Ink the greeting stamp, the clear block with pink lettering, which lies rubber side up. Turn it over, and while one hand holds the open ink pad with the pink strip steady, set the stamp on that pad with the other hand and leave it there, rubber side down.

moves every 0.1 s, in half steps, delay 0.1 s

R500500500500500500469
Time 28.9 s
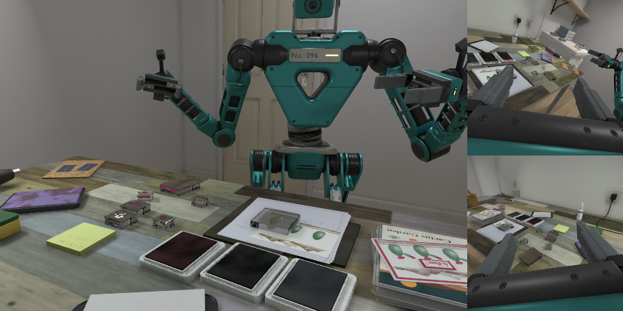C514 R451511478513507401403481486094e493556558 L586507431402507479478478595094e652551496

R502502492500500510500
R502506478501498527500
R503510464501498545500
R505512454502496560500
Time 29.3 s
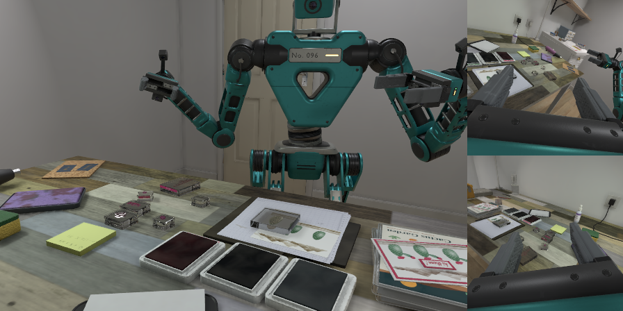C514 R451512475513509401407467485070e492556557 L586507431402507479478478595094e652551496

R508514442503492574500
R507518434502490588500
R508522430503488597500
R508524430506484599500
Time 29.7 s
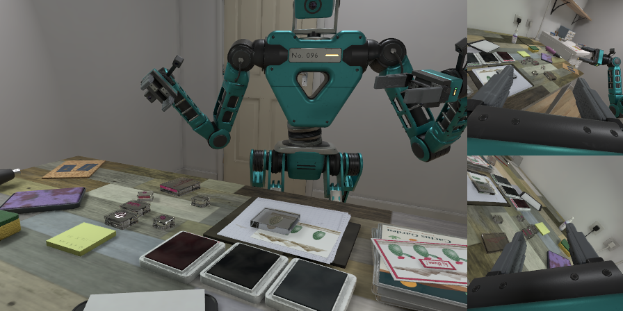C514 R453516462511518402442421479063e487556552 L586507431402507479478478595094e652551496

R506524430508480602500
R506524432508476602500
R505526436510474600500
R504526440510472598500
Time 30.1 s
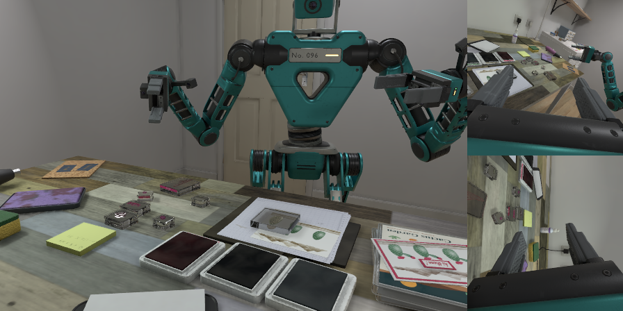C514 R455521446508531405517406471063e476553549 L586507431403507479478478595094e652551496

R503526444512468599500
R503528445515464597500
R503528447515460595500
R502528449516456593500
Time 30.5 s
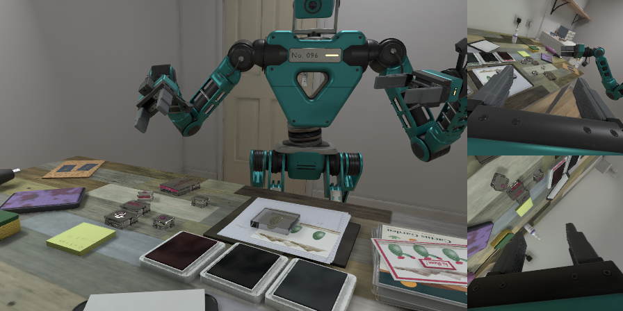C514 R456527434504544410582447478063e461543546 L586507431403507479478478595094e652551496

R501528453518454591500
R501528455520452590500
R501528457521448586500e442414453
R498528461523444584500e456424448
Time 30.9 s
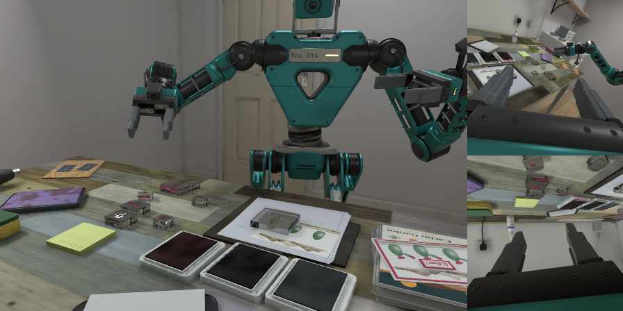C514 R457533423500557418599513509063e445527538 L586507431403507479478478595094e652551496

R497530465524442583500e473444443
R494530468525438579500e490470441
R496530471527434575500
R497530473530432574500
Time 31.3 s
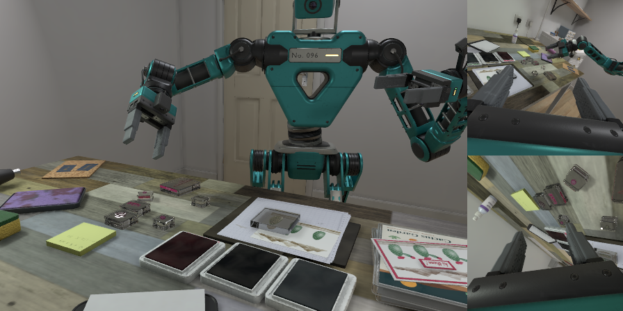C514 R456539415496570429560559554063e439515526 L586507431403507479478478595094e652551496

R497530475530430572500
R497532477531426566500
R496532481532422562500
R497530483535420558500
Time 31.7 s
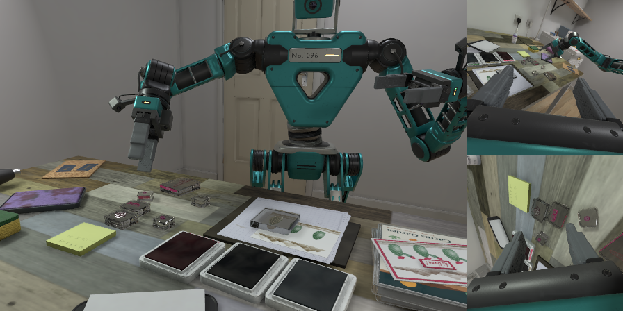C514 R455546410491582443489556582063e441514513 L586507431403507479478478595094e652551496

R497530485534422554500
R496528489533426546500
R495524493529434537500
R495520495525444530500
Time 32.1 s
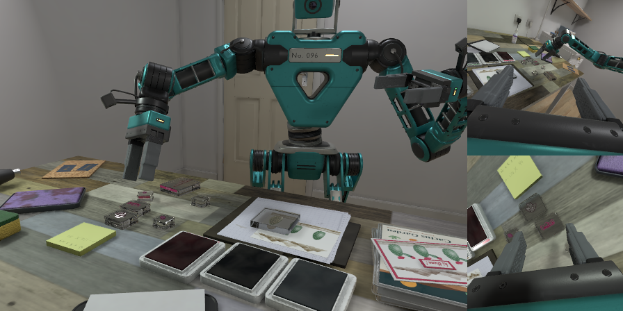C514 R455553407486590459429520567063e445513502 L586507431403507479478478595094e652551496

R496516497520458522500
R498512498515470515500
R500506500509482508500
R500502500
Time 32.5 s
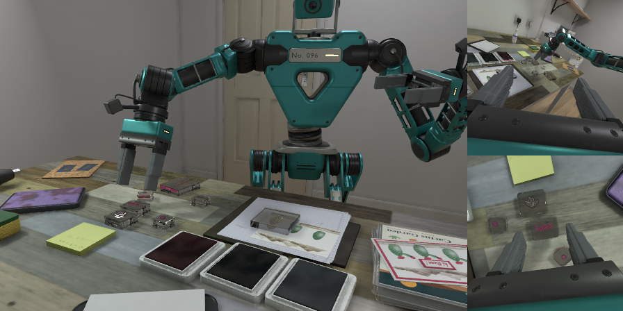C514 R454556406484593467411500545063e447512497 L586507431402507479478478595094e652551496

R500500500500498500500
hold
hold
R501510496500502500500
R502526490500504500500
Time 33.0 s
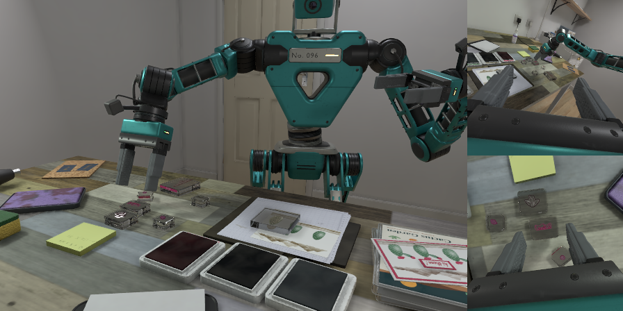C514 R454556406484593467410500543063e447512496 L586507431402507479478478595094e652551496

R500534490
R498532491
R498530491
R498528491
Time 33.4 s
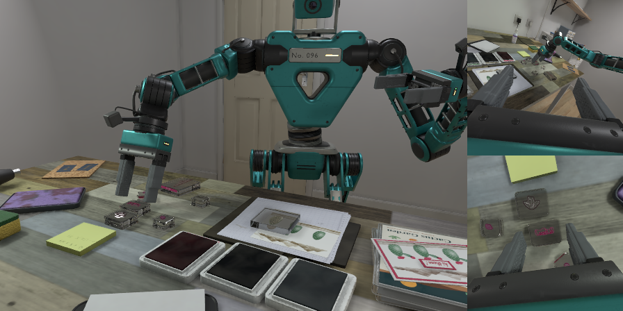C514 R454562404483593467411500545063e449514495 L586507431402507479478478595094e652551496

R497520495
hold
hold
R500500498500500500483
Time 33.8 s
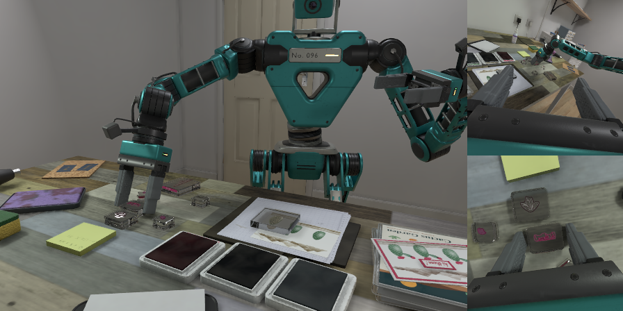C514 R453566403483593467411500545063e450515494 L586507431402507479478478595094e652551496

hold
hold
hold
hold
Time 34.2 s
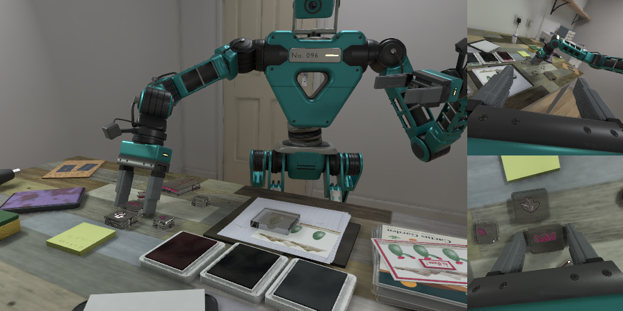C514 R453567403483593467411500545063e450515494 L586507431402507479478478595094e652551496

hold
hold
hold
hold
R500500500500500500495
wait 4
R500476500 L495502495501500504462
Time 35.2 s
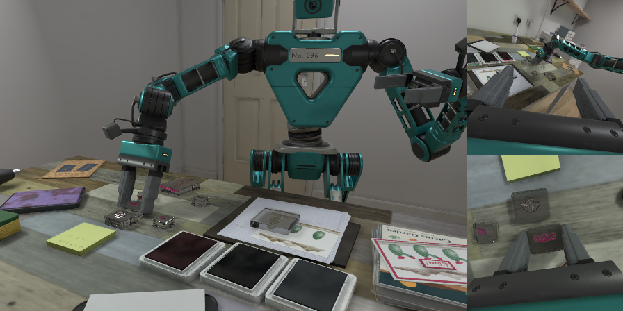C514 R453567403483593467411500545050e450515494 L586507431402507479478478595094e652551496

R504452501500502498500 L490506488505500507500
R523438499500502488500 L487508485506500509500
R548436496502502478500 L484508480506500511500
R569444494504502470500 L480510478507500516500
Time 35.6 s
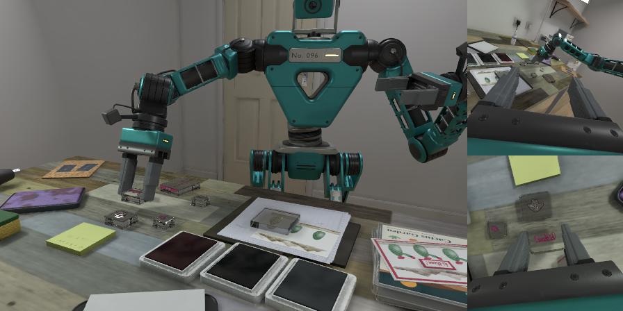C514 R456558403487594468411503545050e449513493 L584508429402503479479474594073e649553496

R581460492503502466500 L479512473509500518500
R588466492504504462500 L475514470510500518500
R588464492504504462500 L474514468510500518500
R588464492504504462500 L474512468510498518500
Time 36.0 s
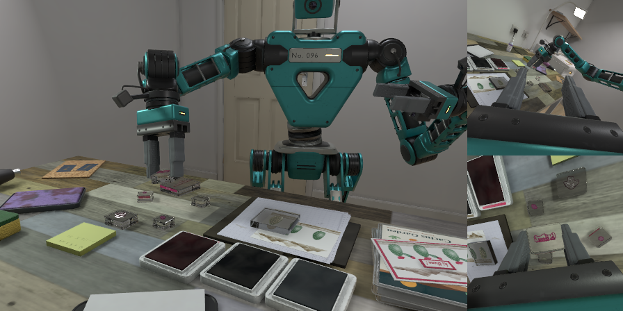C514 R472548402510595470415523548050e452512488 L579510423402492479483466592056e642555496

R588464492504504462500 L474512470510498520500
R588464492504502462500 L476514468510500520500
R588462492504502462500 L476516468510500518500
R586462491504504462500 L476516468510500518500
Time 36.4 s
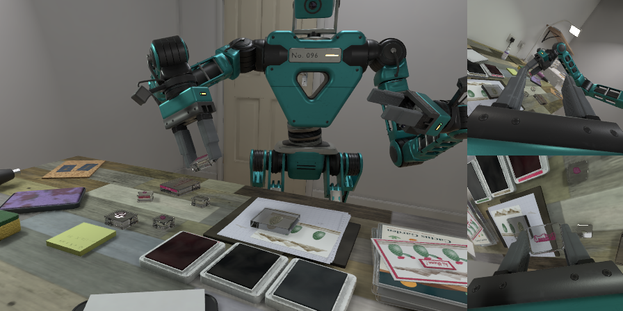C514 R492540400535589472427545551050e457514483 L574513416405479478489457589056e633557494

R585462493504504462500 L476514468510500520500
R585462493504504462500 L476514468510500520500
R586460491504504462500 L474514466512498521500
R586460491504504462500 L474514466512498519500
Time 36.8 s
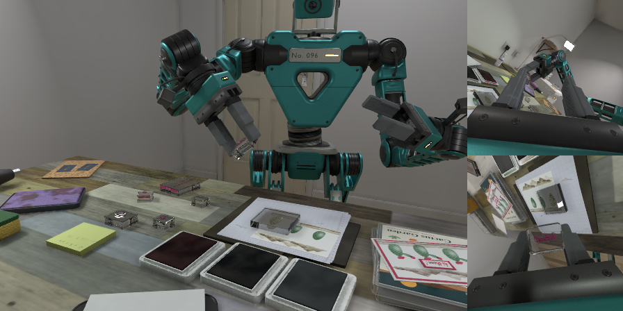C514 R511531398559577474444562555050e463517479 L568517409409466476497449586056e625557492

R584460491504502462500 L472512468510500518500
R584458491502502462500 L470506469509500516500
R582458490502504462500 L467498473507500514500e457488483
R575462493503504466500 L468494477504500509500
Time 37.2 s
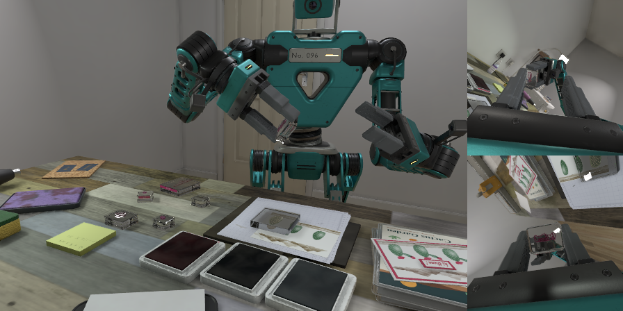C514 R529522396578557474465574558050e471521476 L562519402415456473504442581056e616555489

R563468493504504470500 L469490483503500505500
R548474494503502476500 L476490489
R533482497501502484500 L483492494
R516492499500500492500 L491496496
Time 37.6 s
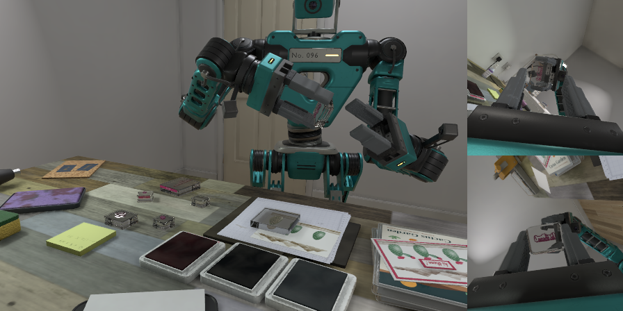C514 R543515395588539473484578560050e479525474 L555517398417452472507440580056e610553486

R506498499
hold
hold
L490494498
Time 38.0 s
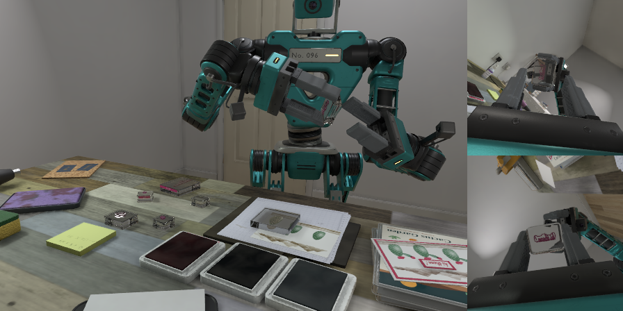C514 R546514394590536473487579560050e480525474 L554516397417452472507440580056e609553485

L481488494
L475484493
L473484492
L475486493
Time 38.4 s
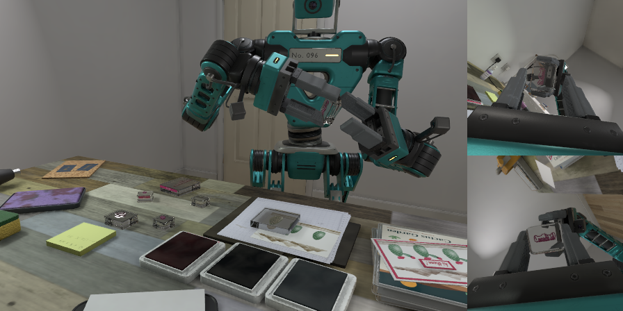C514 R546514394590536473487579560050e480525474 L550514396417452472507440580056e608551484

L479488494
L489494496
L496498499
hold
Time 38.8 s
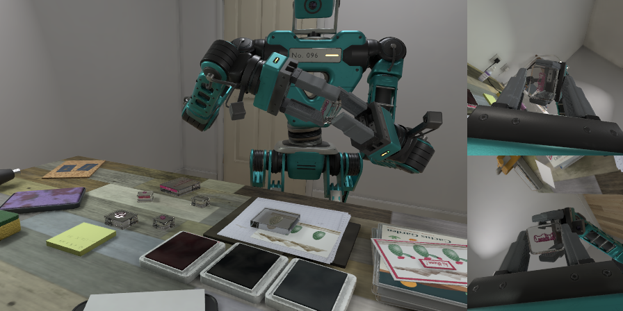C514 R546514394590536473487579560050e480525474 L546512395417452472507440580056e605550482

L500500500500500500480
hold
hold
hold
hold
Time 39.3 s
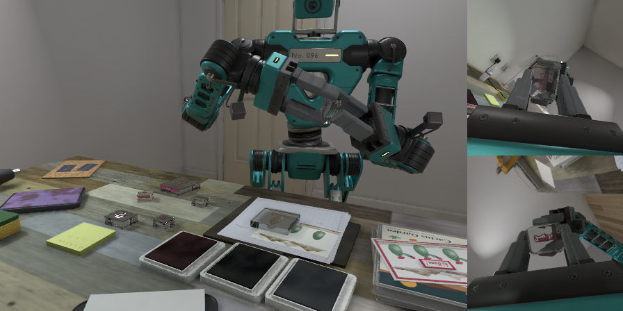C514 R546514395590536474486579560050e480525474 L546512395417453471507440580040e605550482

hold
L500498502500500502495
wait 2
R500500498500502500511
hold
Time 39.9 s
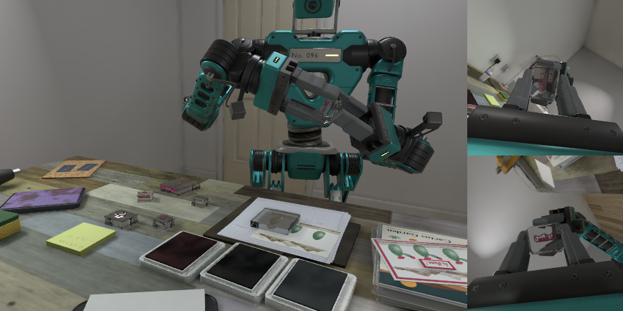C514 R546514395590536474486579560050e480525474 L546512395417452471507440580040e605550482

hold
hold
R489496504500500500522 L510506502500500498500
R469490510 L525516509499500494500
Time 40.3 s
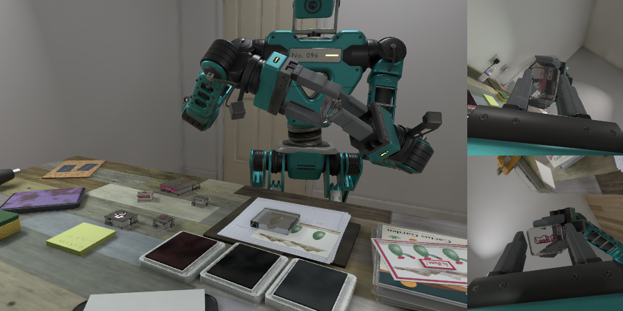C514 R546514394589536473487579560061e480525474 L546512395417452472507440580040e605550482

R452494506498500508500 L524522511497502487500
R444510497496502522500 L509520506494506478500
R446524485494502531500 L496516501492508470500
R453536480493502535500 L488514500491508465500
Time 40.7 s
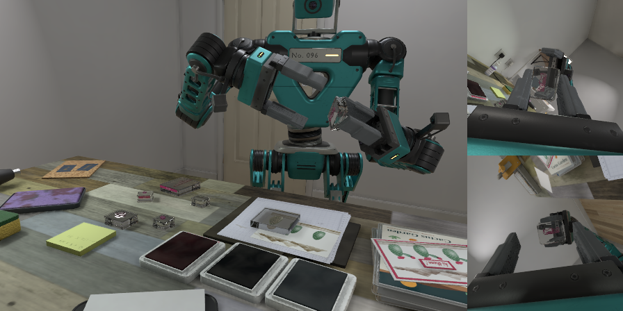C514 R537513395586542472481579559083e475523475 L550516397412460474503441581040e611551482

R458538477492502537500 L486514499491510463500
R456540475492502539500 L486514499491510463500e525478466
R459540473492502537500 L488514500491508463500
R458538475492504537500 L488514500491508463500
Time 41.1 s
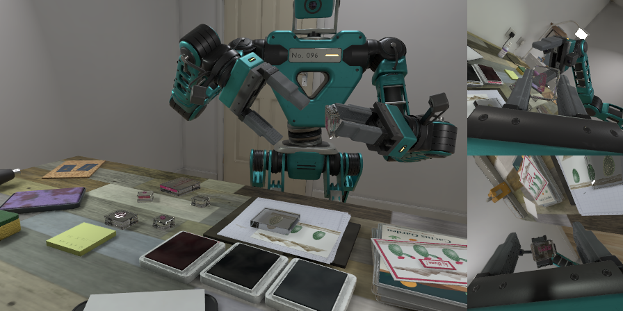C514 R527522390571562468460574555083e472517473 L547519396403483483494448585040e618547475

R456538475492504539500 L488514498491508463500
R454538474492502537500 L488514498491508463500
R456536475490502537500 L490514498491508463500
R456536477490502537500 L490514498491508465500
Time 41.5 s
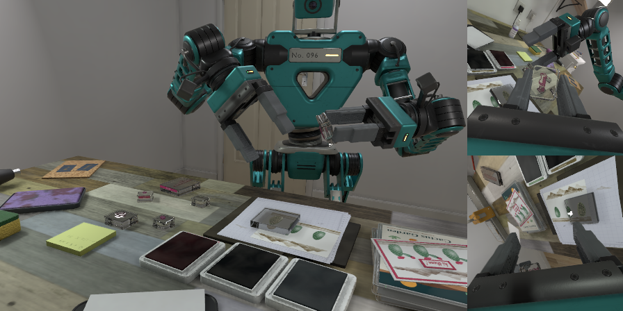C514 R517530384550578462442563552083e472513472 L544522396401510489486456589040e623541468

R456534475492502537500 L490512498491510465500
R454534474492504537500 L492514498491510463500
R456534475492504539500 L492514498491508463500
R456534475492502539500 L492514498491508463500
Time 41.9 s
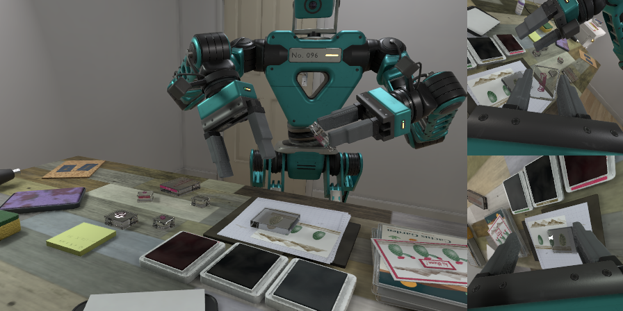C514 R507538379526586456427548549083e472511471 L542525396407536494481467593040e625533460

R456532475492502537500 L493512496491508463500
R454534476492502537500 L495512497491508465500e481462476
R456534475490502537500 L494512499491510465500
R458538475490502537500 L495512497491510463500
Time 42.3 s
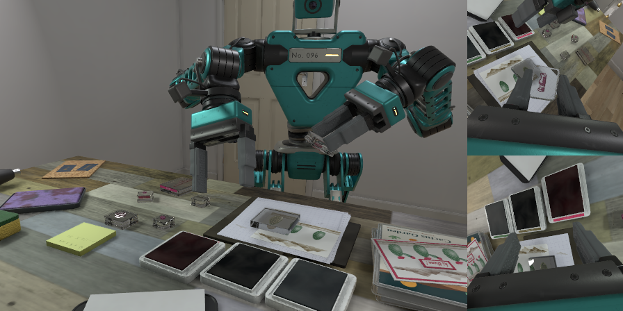C514 R497545373500587451417527548083e474510469 L541528395420559496480479596040e622524454

R462544476493504535500 L495510497491508463500
R468548477493504533500 L495510497489508463500
R477544481492502527500 L497510495490508467500
R484538487494500519500 L497508495492506470500
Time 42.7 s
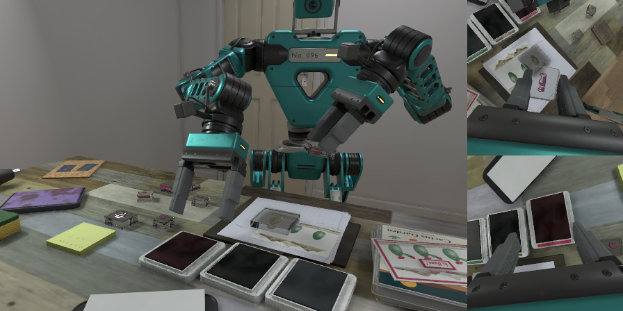C514 R489555368477581446413507549083e478511467 L540531394439579496482491598040e617514449

R491526492498500512500 L498506498495506474500
R498512498 L498504500495504483500
R500502500 L500502498496502489500
hold
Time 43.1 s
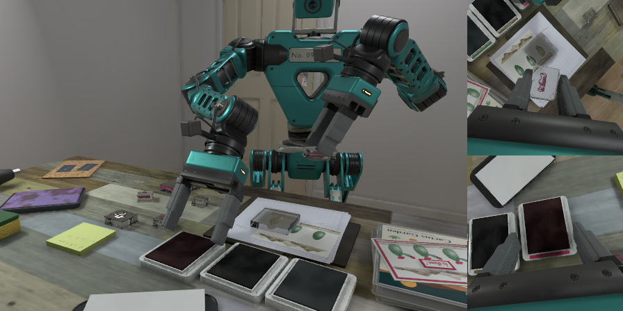C514 R487561366469577444413500549083e482513467 L539532394455589494486499599040e612507448

L500500500
hold
hold
R500502500
R500506500
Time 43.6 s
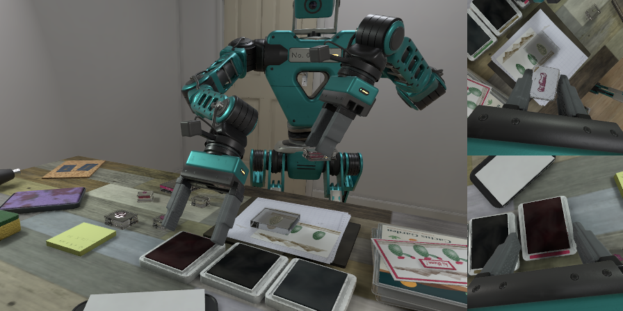C514 R487561366469577444413500549083e482513467 L539532394457590494486500599040e611507447

R500510500
R500510500
R500510500
R500508500
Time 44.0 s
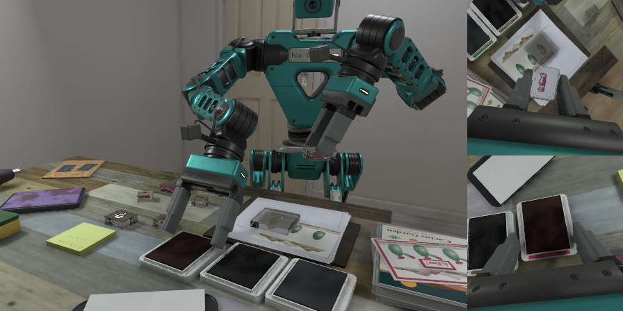C514 R487562366469577444413500549083e482514467 L539532394457590494486500599040e611507447

R500508500
R500510500
R500500500
hold
hold
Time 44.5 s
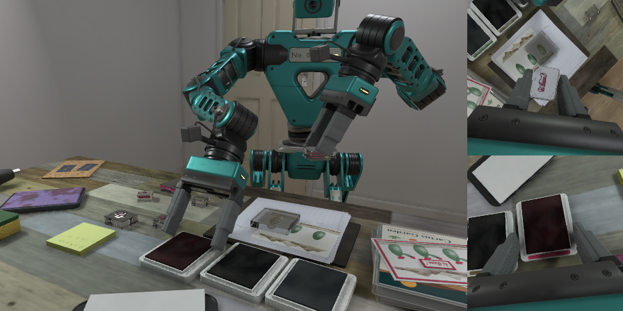C514 R487563366469576444413500549083e482514467 L539532394457590494486500599040e611507448

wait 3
R500502500500500500484
hold
R500500500
hold
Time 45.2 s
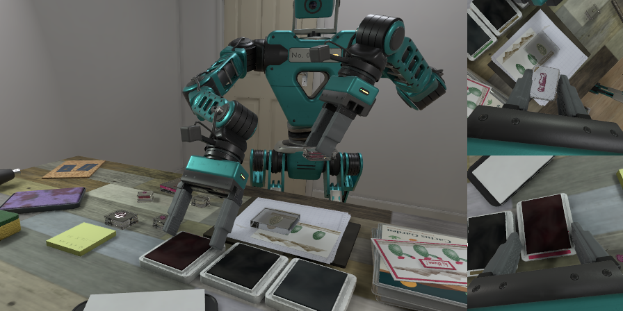C514 R487563366469577444413500549074e482514467 L539532394457590494486500599040e611507447

hold
hold
R500478502500500500496
R502456502
R512436513500494500500
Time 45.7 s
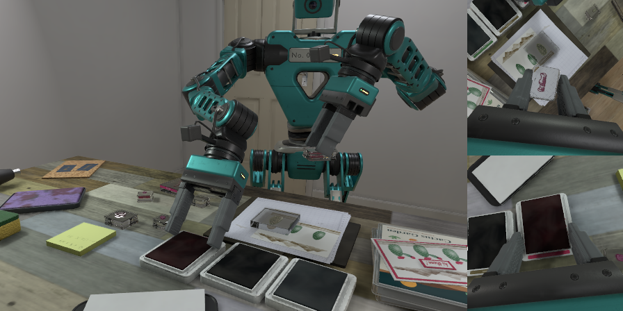C514 R487561366469577444413500549070e481514467 L539533393457590494486500599040e611507447

R528434530500486500500
R544456552500476500500
R561482570500466500500
R569496580500462500500
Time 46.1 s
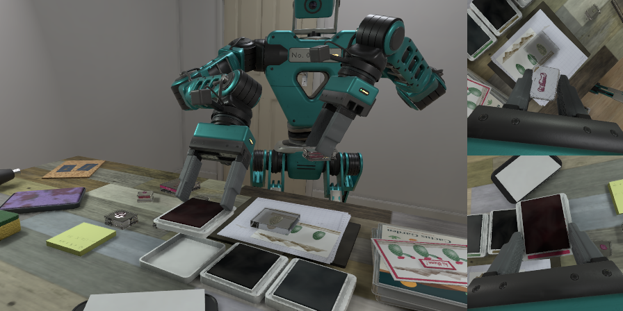C514 R493549372475576441408500540070e473512470 L539532394457590494486500599040e611507448

R571498582502462500500 L498500502
R571498580502462500500 L483502503
R569498580500464500500 L466506507
R562500574500466500500 L447506509
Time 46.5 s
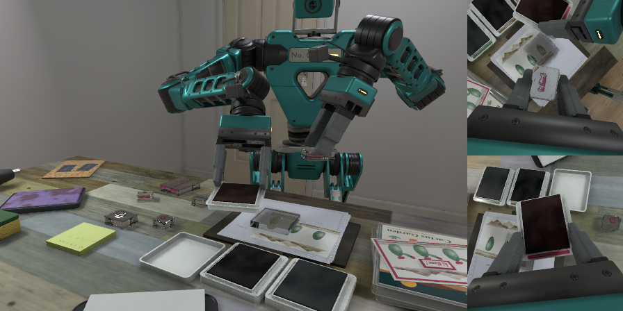C514 R508547390492576436401500512070e463515479 L538533394457590494486500599040e610506448

R554500564502470500500 L438510512
R543500550502476500500 L440516512
R532500535500484500500 L449524510
R517500518500492500500 L468528506500500500500
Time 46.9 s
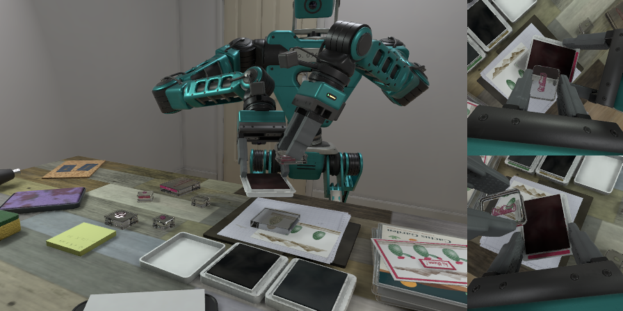C514 R519547404506577436400499490070e458516484 L526535396457590494486500599040e601504449

R505500505 L487528501
L498518500
L500506500
hold
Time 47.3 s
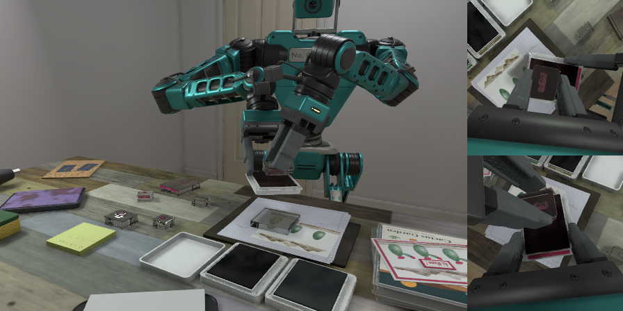C514 R521547406508577436401499487070e458516484 L521541397457590494486500599040e597505450

hold
L500504500
L500510502
L500514502
L500512500
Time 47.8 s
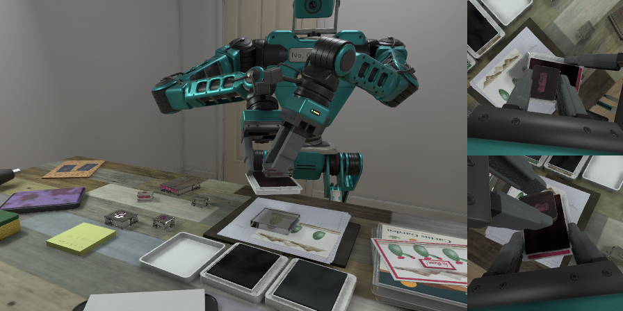C514 R521547406508577436401499487070e458516484 L521542397457590494486500599040e597506451

L500510500
L500510502
hold
L500504500500500500513
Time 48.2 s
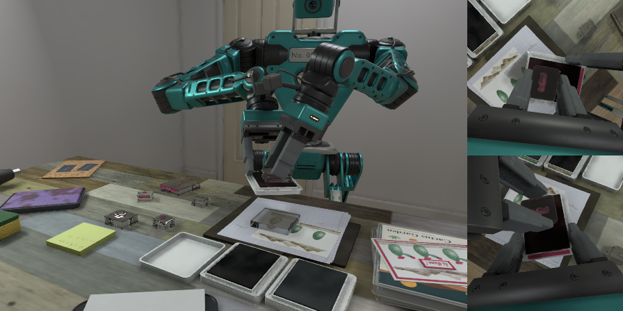C514 R521547406508577436401499487070e458516484 L521544397457590494486500599040e597507451

hold
hold
hold
hold
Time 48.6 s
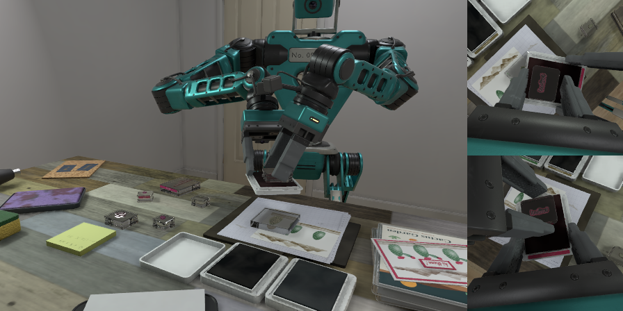C514 R522547406508577436401499487070e458516484 L521545397457590494486500599053e597507451

hold
L504480501
L512460500
L531448496
R498500498 L549448490
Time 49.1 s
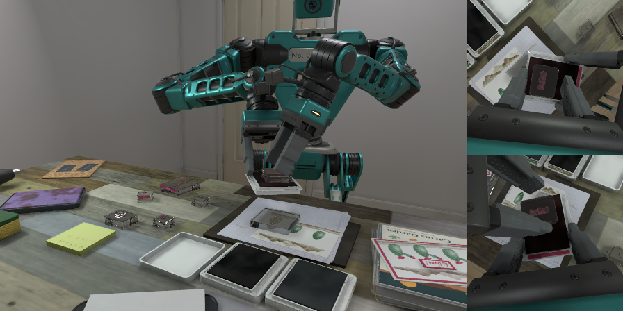C514 R521547406508577436401499487070e458516484 L522540397457590494486500599053e599506450

R487500485500506498500 L560458486e541496488
R474500468500514498500 L560468486500500500540e540502492
R461500453500522498500 L551478488500500500540
R449502440500528498500 L538484492500500500540
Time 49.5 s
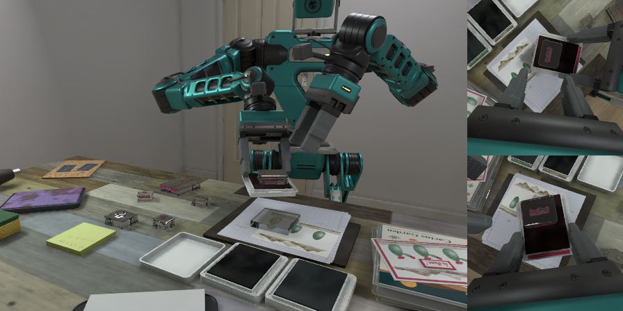C514 R518547403505577436400500492070e459516484 L534531395457590494486500599053e608505448

R441504431501532496500 L519490496500500500538
R437504428501534496500
R436502425501536496500
R436502425501536496500
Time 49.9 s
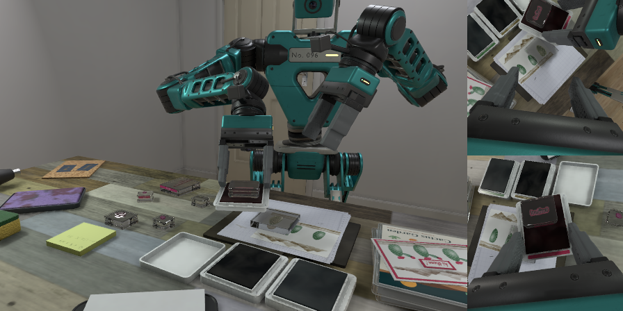C514 R506548388493578438401503515070e463515479 L539529394456590494486500599083e611505447

R436502425500534498500
R437506428502534498500
R449520442500528498500
R464534458500520498500
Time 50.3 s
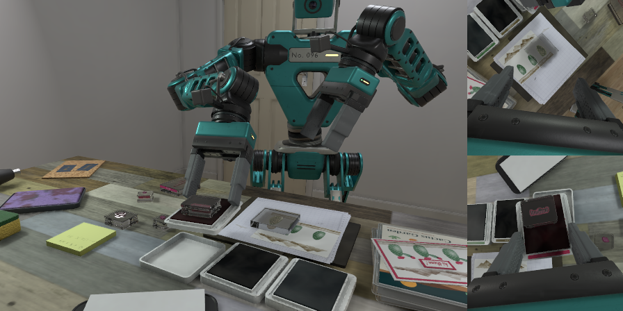C514 R492550372479580443409504541070e473511470 L539529394457590493486500599094e611505447

R480540478500510500500 L500500500
R496534491498504500500
R500522500
hold
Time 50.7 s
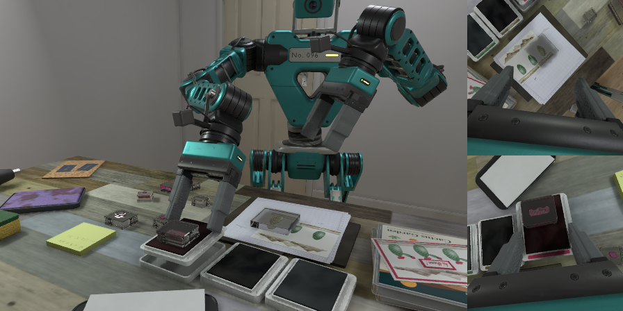C514 R487557366474580446413505550070e481512466 L539529394457590494486500599094e611505447

hold
hold
R500502500
R500506498
R498508498
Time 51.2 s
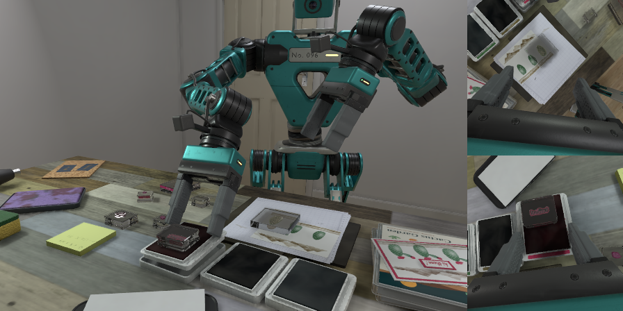C514 R487558366474580446413506550070e481512467 L539529394457590494486500599094e611505447

R494504499
R492504498499500504500
R494504499498500508500
R502506500498500510500
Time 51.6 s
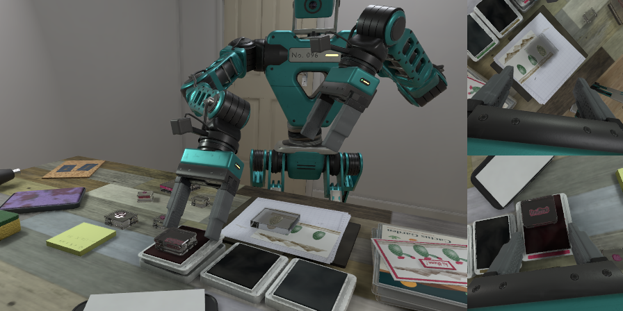C514 R486560365473579445413505550070e481512467 L539529394457590494486500599094e611505447

R504508501498500508500
R502510500
R500510500497500504500
R502506500
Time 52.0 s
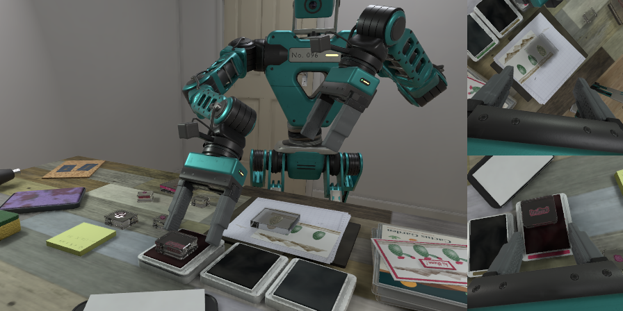C514 R486562365469577445413501550070e482513466 L539529394457590494486500599094e611505447

hold
hold
R500500500500500500513
hold
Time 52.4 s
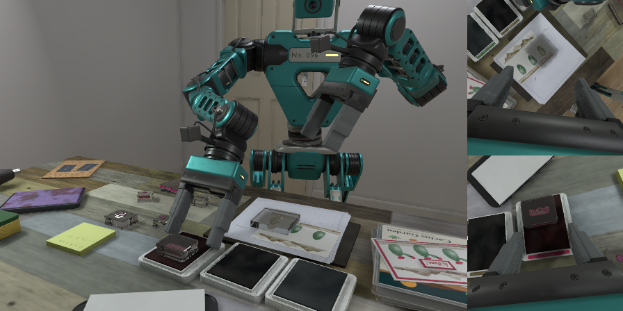C514 R487563366468576444413500550070e482514467 L539529394457590494486500599094e611505447

hold
hold
R500498500
R501482506
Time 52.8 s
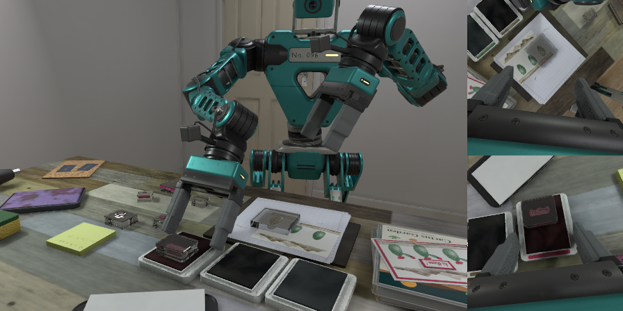C514 R487562366468576444413500549083e482514467 L539529394457590494486500599094e611505447

R506462511500500500511
R510442520
R515432528
R516430530
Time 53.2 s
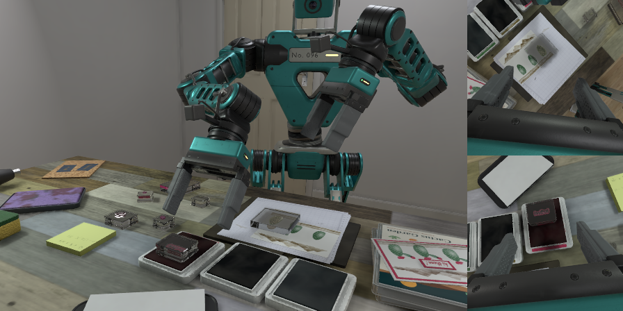C514 R488553369468576443413500549094e478512468 L539529394457590494486500599094e611505447

R517432528502500500500
R514444523
R509462518
R504480509
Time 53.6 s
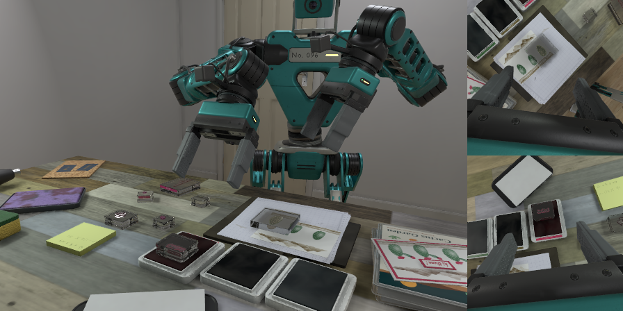C514 R492540375468576444413500549094e473509469 L539529394457590494486500599094e611505447

R502492502
hold
hold
hold
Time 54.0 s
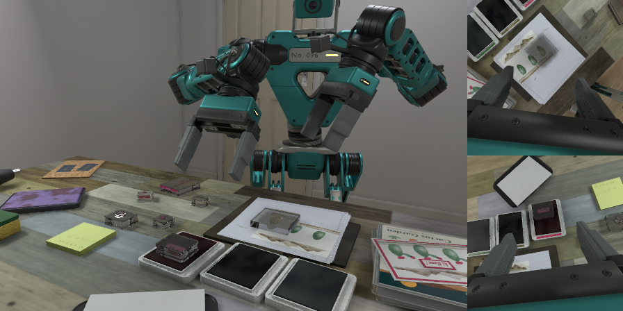C514 R492538375468577444413500549094e473508469 L539529394457590494486500599094e611505447

hold
hold
hold
hold
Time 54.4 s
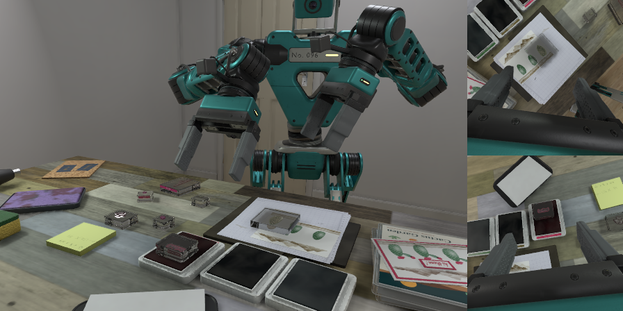C514 R492538375468577444413500549094e473508469 L539529394457590494486500599094e611505447

hold
hold
hold
hold
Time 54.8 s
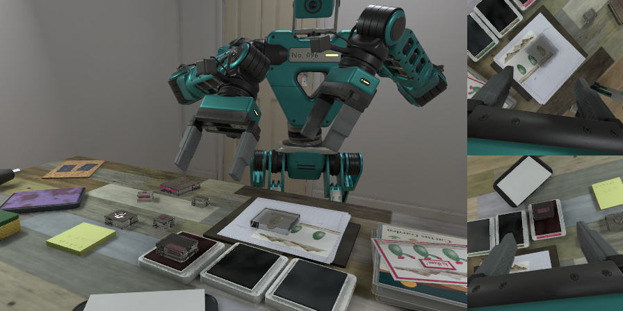C514 R492538375468577444413500549094e473508469 L539529394457590494486500599094e611505447

done
